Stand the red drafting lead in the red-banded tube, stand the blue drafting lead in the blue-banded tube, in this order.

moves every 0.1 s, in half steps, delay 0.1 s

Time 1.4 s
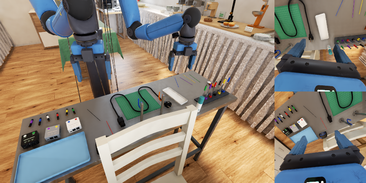C538 R462570360500600500599500515094e411535417 L556587408500600500599500515094e500553458

hold
R500504500 L500504500
R500516500e500516500 L500516500e500516500
R500530500e500532500 L498530500e500534500
R500542500e500542500 L498542500e500542500
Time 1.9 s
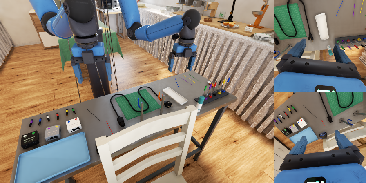C538 R462573360500600500599500515094e411536417 L556589408500600500599500515094e500554458

R500550500e498544502 L500550500e498542502
R500548500e498542502 L500550500e498542502
R500540500e500540500 L500540500e500540500
R500538500e500540500 L500538500e500540500
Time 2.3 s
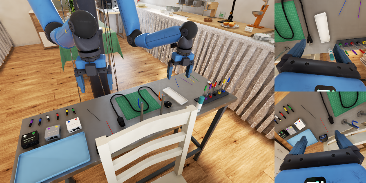C538 R462584360500600500599500515094e411546418 L556600408500600500599500515094e499564459

R498540502e500542500 L500540500e500540500
R498538502e500542500 L500538502e500540500
R500536500e500540500 L500536500e500540500
R500536500e502538500 L500536500e500540500
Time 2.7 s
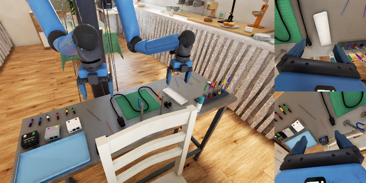C538 R462593360500600500599500515094e411555418 L556609408500600500599500515094e499573459

R500530500e502538498 L500530500e502538498
R500516500e502526498 L500516500e502526498
hold
hold
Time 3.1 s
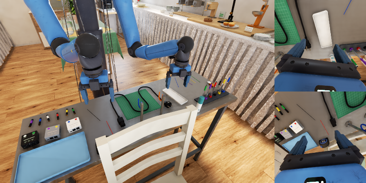C538 R462598360500600500599500515094e411563417 L556614408500600500599500515094e500581458

hold
L498500502
L500500500500500500483
R492504499 L496506499500504500500
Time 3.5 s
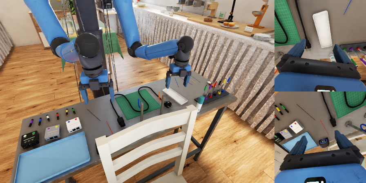C538 R462598360500600500599500515094e411563417 L556614408500600500599500515094e500580458

R477510497 L486512498500510500466
R457516496 L475514498500518500500
R441522495 L467512497500524500468
R426526493 L461508496500530500500
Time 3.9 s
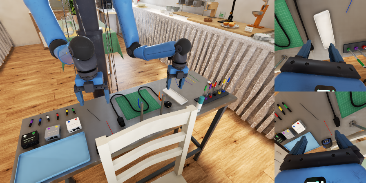C538 R456601360500600500599500515094e408565418 L552617407500600500600500504053e497581460

R418528490 L455506495500534500479
R414528491 L454504493500534500500
R412526491 L454504491500536500500
R410522491 L454504491500536500500
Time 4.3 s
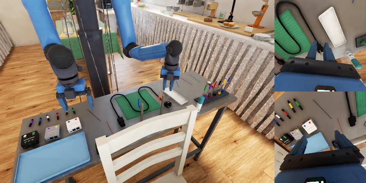C538 R437607358501600500599499515094e398571422 L543618406500600500598500479025e492583462

R410518491 L454504491500536500500
R409516489 L454504491500536500500
R409516489 L454504491500534502500
R420512492 L454502491500534502500
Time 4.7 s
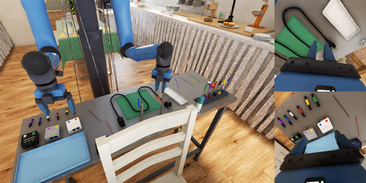C538 R417611355501600500599499515094e388576425 L532619404500600500588500452025e487584465

R434508494 L454502489498536500500
R453506495 L454502489498536500500
R471504498 L454502489500536500500
R486502498 L456502488500536500500
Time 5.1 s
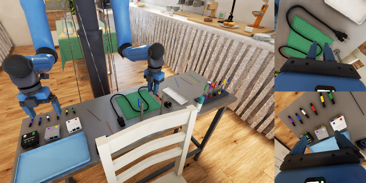C538 R404613354501600500599499515094e382578427 L522619401500600500572500430025e484584467

L455502486500536502500
L455500486500534502500
L455500486500534500500
L455500486500536500500
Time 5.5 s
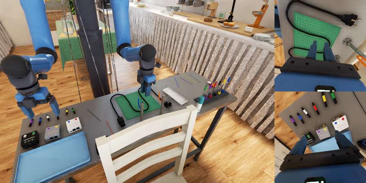C538 R403613354500600500599500515094e381578427 L512620398500600500550500413025e482585468

L455500485500536500500
L455500485500536502500
L455500485500536502500
L457500484500534500500
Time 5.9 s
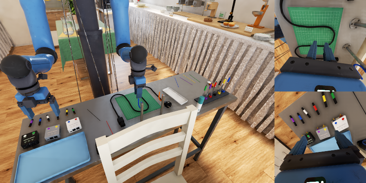C538 R403613354500600500599500515094e381578427 L502620395500600500523500403025e481585468

L457498482498534500500
L457498482498536502500
L457498482500536502500
L457498480500536500500
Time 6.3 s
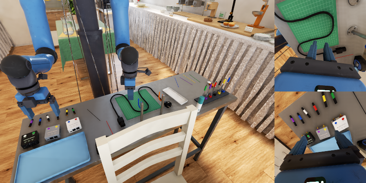C538 R403613354500600500599500515094e381578427 L492620391500600500496500400025e480585467

L459498480500536500500
L459500480500534500500
L458500478500534500500
L460500476500536500500
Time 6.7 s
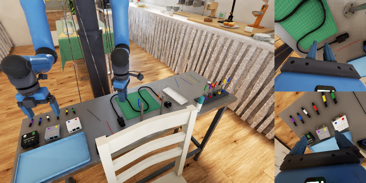C538 R403613354500600500599500515094e381578427 L482620386500600500469500405025e479584463

L462500475500536502500
L462502473498536502500
L462504473498536500500
L464506473500536500500
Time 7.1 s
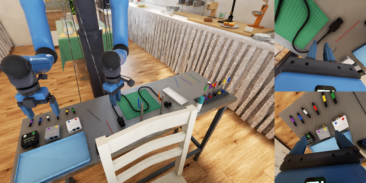C538 R403613354500600500599500515094e381578427 L474620381500600500444500417025e477583458

L465508471500534500500
L467510469500534500500
L471510466500536502500
L475510467498532502500
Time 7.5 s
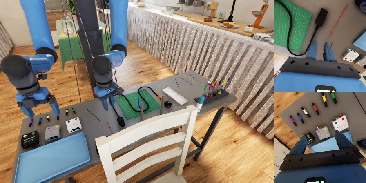C538 R403613354500600500599500515094e381578427 L466622374500600500423501436025e475581452

L482510474498526500500
L489506481500518500500
L494502487500512500500
L497502492
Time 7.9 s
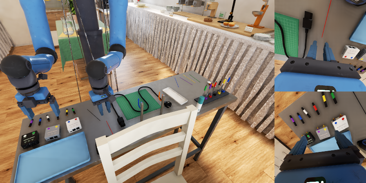C538 R403613354500600500599500515094e381578427 L462624368500600500413500450025e473580447

L500502498500502500500
L500500500
hold
hold
L500516498498500500489
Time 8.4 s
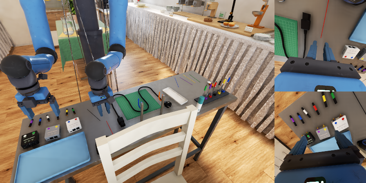C538 R403613354500600500599500515094e381578427 L462624368500600500412500452025e473579446

L499534496
L500546498
L500548498
L500538500
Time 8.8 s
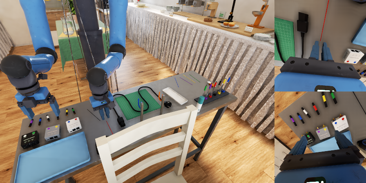C538 R403613354500600500599500515094e381578427 L462632367500600500412500452014e473579446

L500524500500500500500
L500512502
L500504500
L500504500
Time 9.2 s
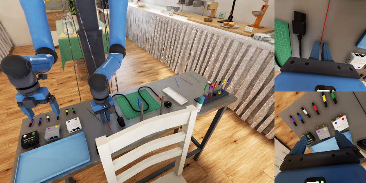C538 R403613354500600500599500515094e381578427 L462637367500600500412500452014e473579446

hold
hold
L500504500500500500486
hold
hold
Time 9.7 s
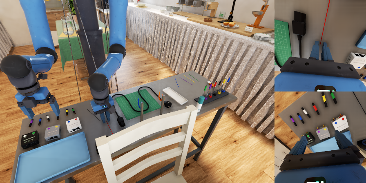C538 R403613354500600500599500515094e381578427 L462637367500600500412500452012e473579446

hold
hold
hold
L499490504
L495474509
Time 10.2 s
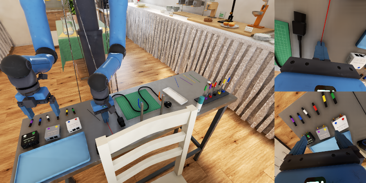C538 R403613354500600500599500515094e381578427 L462637367500600500412500452001e473579446

L491456518499496504500
L486446528498490510500
L484442543495484519500
L486442553491480524500
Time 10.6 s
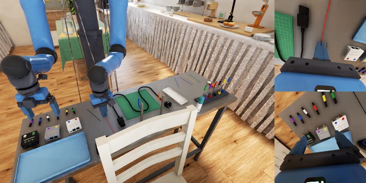C538 R403613354500600500599500515094e381578427 L460628371496600499414496449001e474581450

L493442558492476526500
L502446556494476527500
L516450550494476527500
L529452544494474525500
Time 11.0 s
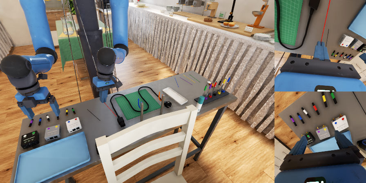C538 R403613354500600500599500515094e381578427 L459616383478597490426477436001e477584464

L538456537494474525500
L545462530494474527500
L552466524494474525500
L556468520493474523500
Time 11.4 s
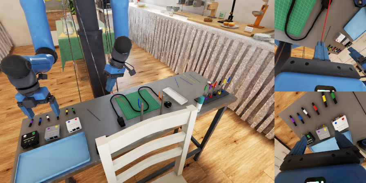C538 R403613354500600500599500515094e381578427 L467606391462590479447460425001e478585476

L555470516493474523500
L554472512493474523500
L556476510495472523500
L558478507495472523500
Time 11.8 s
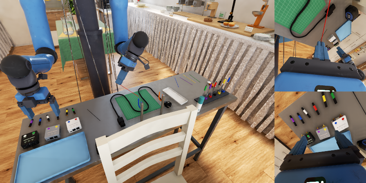C538 R403613354500600500599500515094e381578427 L479599395452581466471448419001e476585481

L558478507493472523500
L557478505493472521500
L557480505495472521500
L555480506495472521500
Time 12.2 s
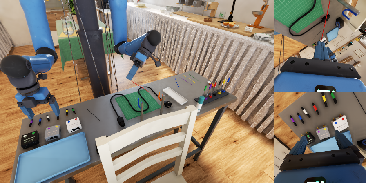C538 R403613354500600500599500515094e381578427 L492594397447569451499442419001e475585481

L557480504493472519500
L557480504493470519500
L557480504493470519500
L557482504493470519500
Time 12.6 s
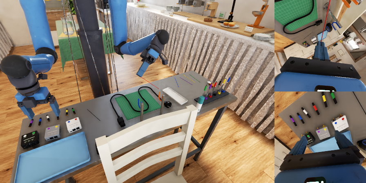C538 R403613354500600500599500515094e381578427 L505589398450558436526440424001e475585480

L557482502493470519500
L557482502493470519500
L559482503493470517500
L559484503493470517500
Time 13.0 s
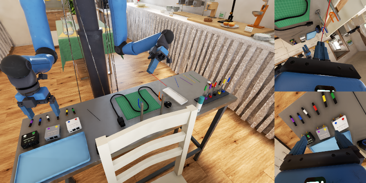C538 R403613354500600500599500515094e381578427 L518585398458547422552442437001e476585479

L559484503491470518500
L559482503490468516500
L561482503490468516500
L561482505490470516500
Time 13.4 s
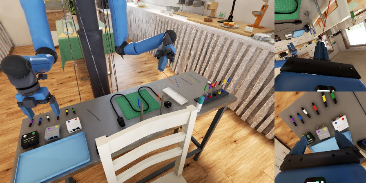C538 R403613354500600500599500515094e381578427 L532582399472537411572447455001e477585478

L561484505490470516500
L561484505488468516500
L563484505488468516500
L563484505488468516500
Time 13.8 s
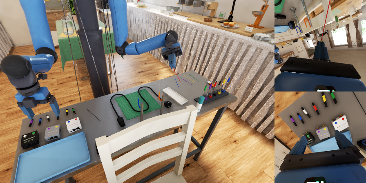C538 R403613354500600500599500515094e381578427 L545578400490527404586455478001e478585478

L565482504486468514500
L566482506486470514500
L568484508486470514500
L570484508486470514500
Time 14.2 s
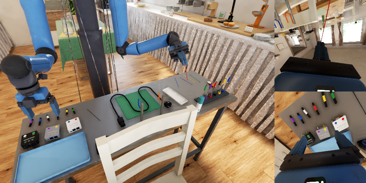C538 R403613354500600500599500515094e381578427 L560574401510517402593465504001e479585477

L572484507486470516500
L574482509484468517500
L574484511484468515500
L577484513484470515500
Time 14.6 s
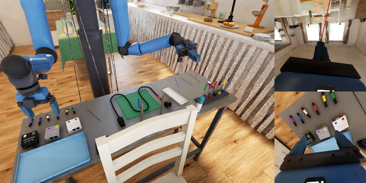C538 R403613354500600500599500515094e381578427 L576571403531509405593478529001e483585477

L581484516484472515500
L586486517484472515500
L590488519486476512500
L588492519489480508500
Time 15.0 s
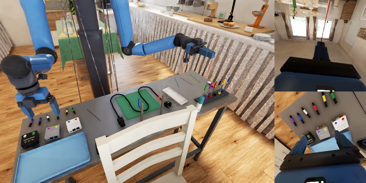C538 R403613354500600500599500515094e381578427 L595567406550502414586494550001e489584475

L569498516495488505500
L544504512
L525506506
L510508502
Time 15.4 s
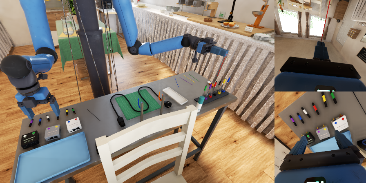C538 R403613354500600500599500515094e381578427 L610567409558500419581500558001e499583473

L502504500
hold
hold
L500500500
hold
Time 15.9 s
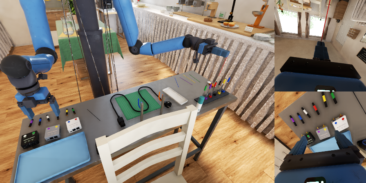C538 R403613354500600500599500515094e381578427 L611568409558500419581500558001e500582473

hold
L500506500
L500514500
L500520500
L500522500
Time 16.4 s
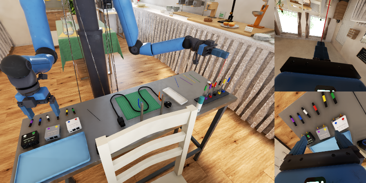C538 R403613354500600500599500515094e381578427 L611570409558500419581500558001e500582473

L500522500
L500518500
L500512500
L500508500
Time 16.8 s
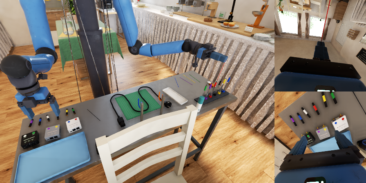C538 R403613354500600500599500515094e381578427 L612575409558500419581500558001e500582473

L500508500
L500508500
L500510500
L500514502
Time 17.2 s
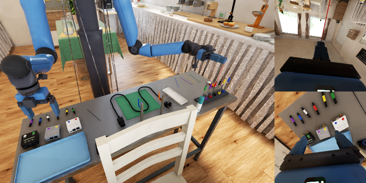C538 R403613354500600500599500515094e381578427 L612576409558500419581500558001e500583473

L498522502
L500530500
L500540500
L500546500
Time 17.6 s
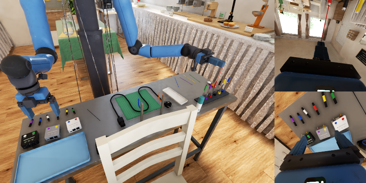C538 R403613354500600500599500515094e381578427 L612582409558500419581500558001e499583473

L500552500
L500556500
L500552500
L498546500
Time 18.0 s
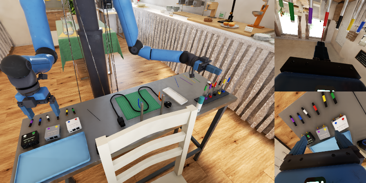C538 R403613354500600500599500515094e381578427 L612594409558500419581500558001e500582473

L498538500
L500530502
L500518502
L500510500
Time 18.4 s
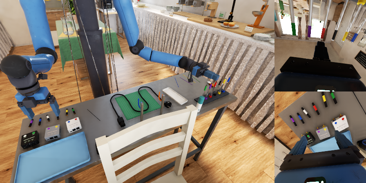C538 R403613354500600500599500515094e381578427 L612602409558500419581500558001e501582473

hold
L500502500
hold
hold
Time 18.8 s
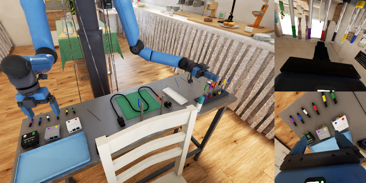C538 R403613354500600500599500515094e381578427 L612603409558500419581500558001e502582473

L500498500500500500514
L500498500500500500513
hold
hold
hold
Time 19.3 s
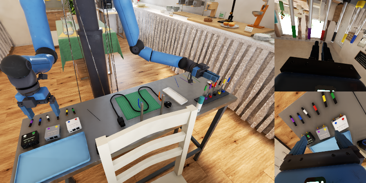C538 R403613354500600500599500515094e381578427 L612603409558500419581500558014e502582473

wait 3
L490496514500500500495
L478492530504502501500
L471490537513506504507
L469490537521508507515
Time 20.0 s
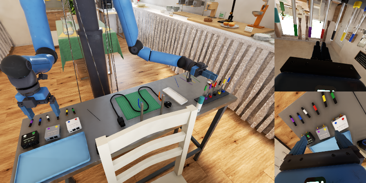C538 R403613354500600500599500515094e381578427 L609602412558502418582499558008e499583474

L467494537530510510500
L469498535532510511522
L470500531534510511500
L470504527534512511500
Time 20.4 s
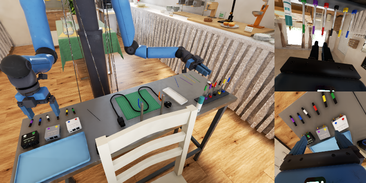C538 R403613354500600500599500515094e381578427 L602601421551522417586494551023e493584477

L471504525534512511500
L471506523534512511500
L471508521532512511500
L472508518532512511500
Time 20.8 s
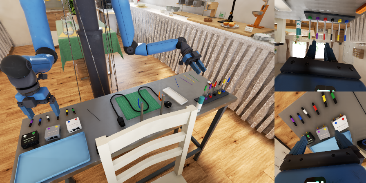C538 R403613354500600500599500515094e381578427 L596602427542548423590489542030e492584477

L472510516534512511500
L472512516534512511500
L472512514534512511500
L472514514534512511500
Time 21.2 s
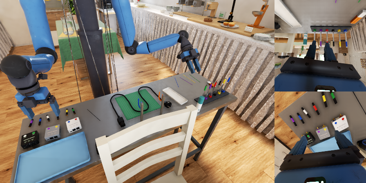C538 R403613354500600500599500515094e381578427 L589604431530569435594487530030e494584476

L472516514534510511500
L472516512534510511500
L474518512534512511500
L474520512532512511500
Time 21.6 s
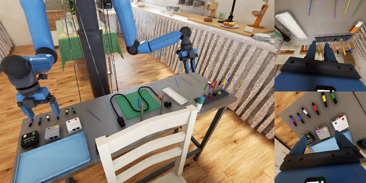C538 R403613354500600500599500515094e381578427 L583608434519586453597489519030e497583475

L471524510532512511500
L469528509534512511500
L471532508534510511500
L473536506532510509500
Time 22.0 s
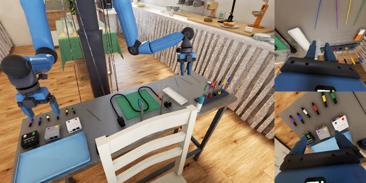C538 R403613354500600500599500515094e381578427 L577613436508597475599493508030e499583472

L478536501528510508500
L484534498523508507500
L490528498515504506500
L495520497507502503500
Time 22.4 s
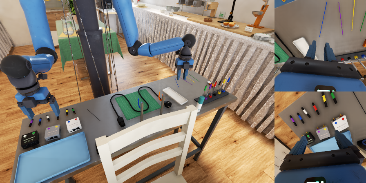C538 R403613354500600500599500515094e381578427 L572621437501600497600499500030e499582469

L497512496
L500506498500500500500
hold
hold
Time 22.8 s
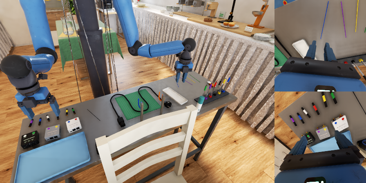C538 R403613354500600500599500515094e381578427 L571625436500600500600500499030e500582468

hold
L500516498500500500484
L500534498
L498544500
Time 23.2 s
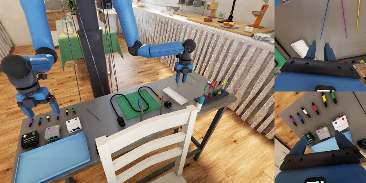C538 R403613354500600500599500515094e381578427 L571627436500600500600500499030e500582468

L500546500
L500536500
L500522500
L500512500
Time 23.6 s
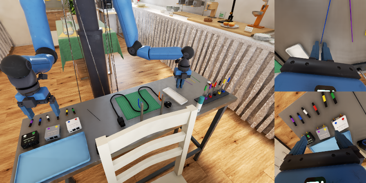C538 R403613354500600500599500515094e381578427 L571636436500600500600500499014e499582469

L500506500
hold
R500500500
L500504500500500500487
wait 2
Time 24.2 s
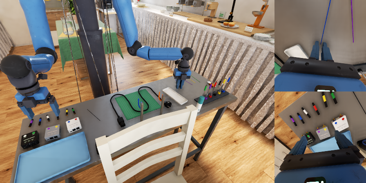C538 R403613354500600500599500515094e381578427 L571637436500600500600500499014e498582469

hold
hold
hold
hold
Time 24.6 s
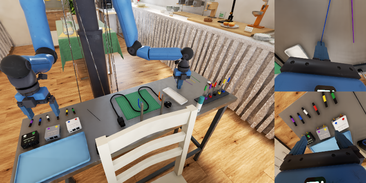C538 R402613354500600500599500515094e381578427 L571637436500600500600500499001e498582469

hold
L502490500
L504474499498500500500
L506452499491496497500
L510434499483492493500
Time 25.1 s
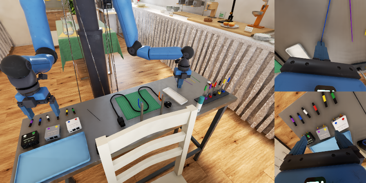C538 R403613354500600500599500515094e381578427 L571635436500600499600500499001e499582469

L516426500476490489500
L524424498470488488500
L530432497468488487500
L532442497468488487500
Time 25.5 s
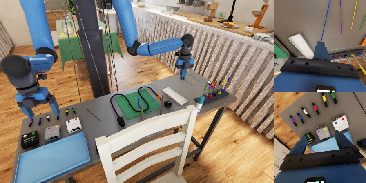C538 R403613354500600500599500515094e381578427 L575619435508598482599493507001e498583471

L534446497468486489500
L536450497470486488500
L536454495470488486500
L536454495468488487500
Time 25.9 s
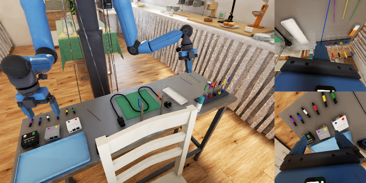C538 R403613354500600500599500515094e381578427 L582606435520590460597487520001e498583474

L536458497468486487500
L538460496468486487500
L538460494470488486500
L540460494470488486500
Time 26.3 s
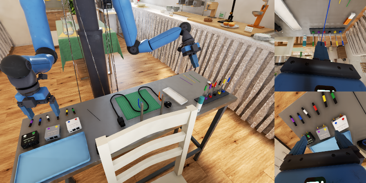C538 R403613354500600500599500515094e381578427 L591597433533575443593484533001e498583476

L540462494468486487500
L542464496468486487500
L542464494468486487500
L544462493468486487500
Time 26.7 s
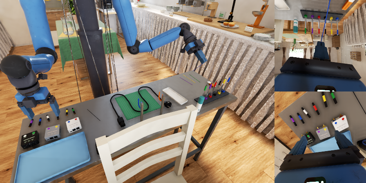C538 R403613354500600500599500515094e381578427 L600588432546555431587485546001e498583477

L545464491470488486500
L549464491470488486500
L553464488468486487500
L555462488468486487500
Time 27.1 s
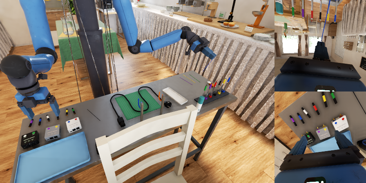C538 R403613354500600500599500515094e381578427 L610580430558533425581489558001e499583477

L560460485470486486500
L570462481470488488500
L579470474474490490500
L580482470483492493500
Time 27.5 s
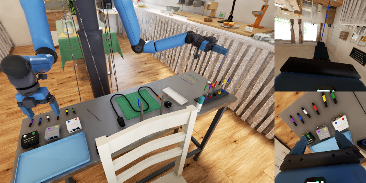C538 R403613354500600500599500515094e381578427 L624572427567509426574497567001e506581476

L559504477491496495500
L530522485
L509522495
L500512498
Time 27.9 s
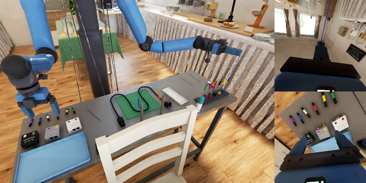C538 R403613354500600500599500515094e381578427 L637572422570500428572500570001e517576473

L498506500
hold
hold
hold
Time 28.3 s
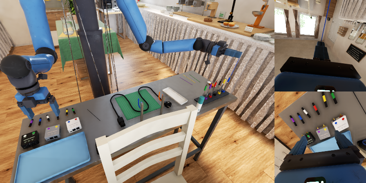C538 R403613354500600500599500515094e381578427 L637574421570500428572500570001e517576473

hold
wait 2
L500504500
L498508502
L498508502
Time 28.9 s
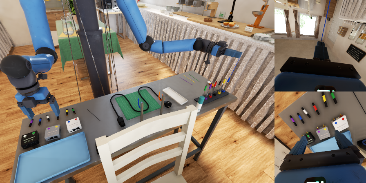C538 R403613354500600500599500515094e381578427 L637574421570500428572500570001e517576473

L500508502
L500510500
L500514500
L500524500
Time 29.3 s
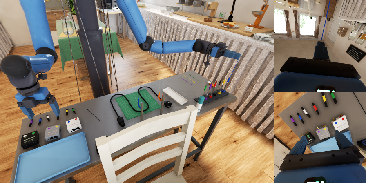C538 R403613354500600500599500515094e381578427 L637577422570500428572500570001e517576473

L500530500
L500540500
L500548500
L498552500
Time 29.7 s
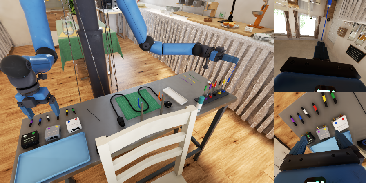C538 R403613354500600500599500515094e381578427 L637583422570500428572500570001e517576473

L498554500
L500552500
L500548502
L500538502
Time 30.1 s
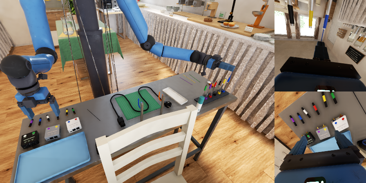C538 R403613354500600500599500515094e381578427 L637595422570500428572500570001e519575473

L500528500
L500518500
L500512500
hold
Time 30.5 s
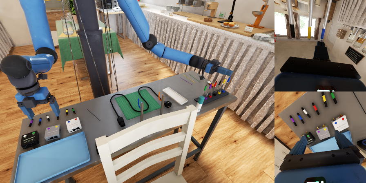C538 R403613354500600500599500515094e381578427 L637602422570500428572500570001e522574473

hold
hold
L498500500500500500514
L498500500500500500513
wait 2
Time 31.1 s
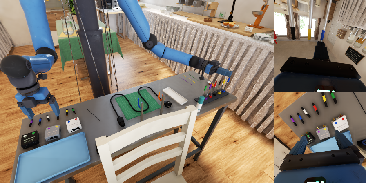C538 R403613354500600500599500515094e381578427 L637603422570500428572500570001e522573473

hold
hold
L497498505
L489494510
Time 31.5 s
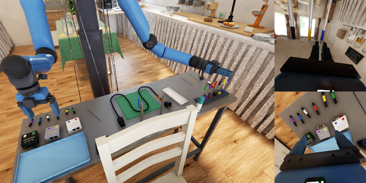C538 R403613354500600500599500515094e381578427 L637603422570500428572500570014e522573473

L481488519500500500540
L472478530500500500540
L463468538500500500540
L460458540500500500540
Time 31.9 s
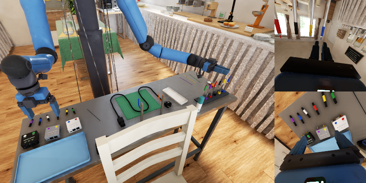C538 R403613354500600500599500515094e381578427 L633600426570500428572500570014e516577475

L463454538500500500540
L470458531500500500540
L479468519500500498540
L488478512498500498540
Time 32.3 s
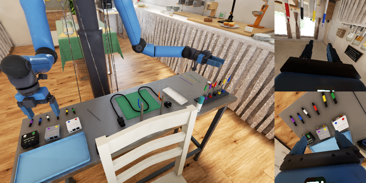C538 R403613354500600500599500515094e381578427 L625591434570501429571500570054e505581477

L493486507
L498492502500500500500
hold
L500500500
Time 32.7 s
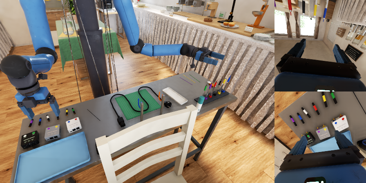C538 R403613354500600500599500515094e381578427 L623588436570500429571500570094e502582478

hold
hold
hold
hold
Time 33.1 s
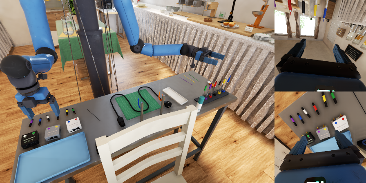C538 R403613354500600500599500515094e381578427 L623588436570500429571500570094e502582478

hold
hold
hold
hold
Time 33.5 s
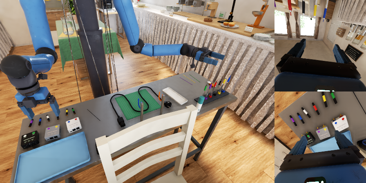C538 R403613354500600500599500515094e381578427 L623588436570500429571500570094e502582478

done
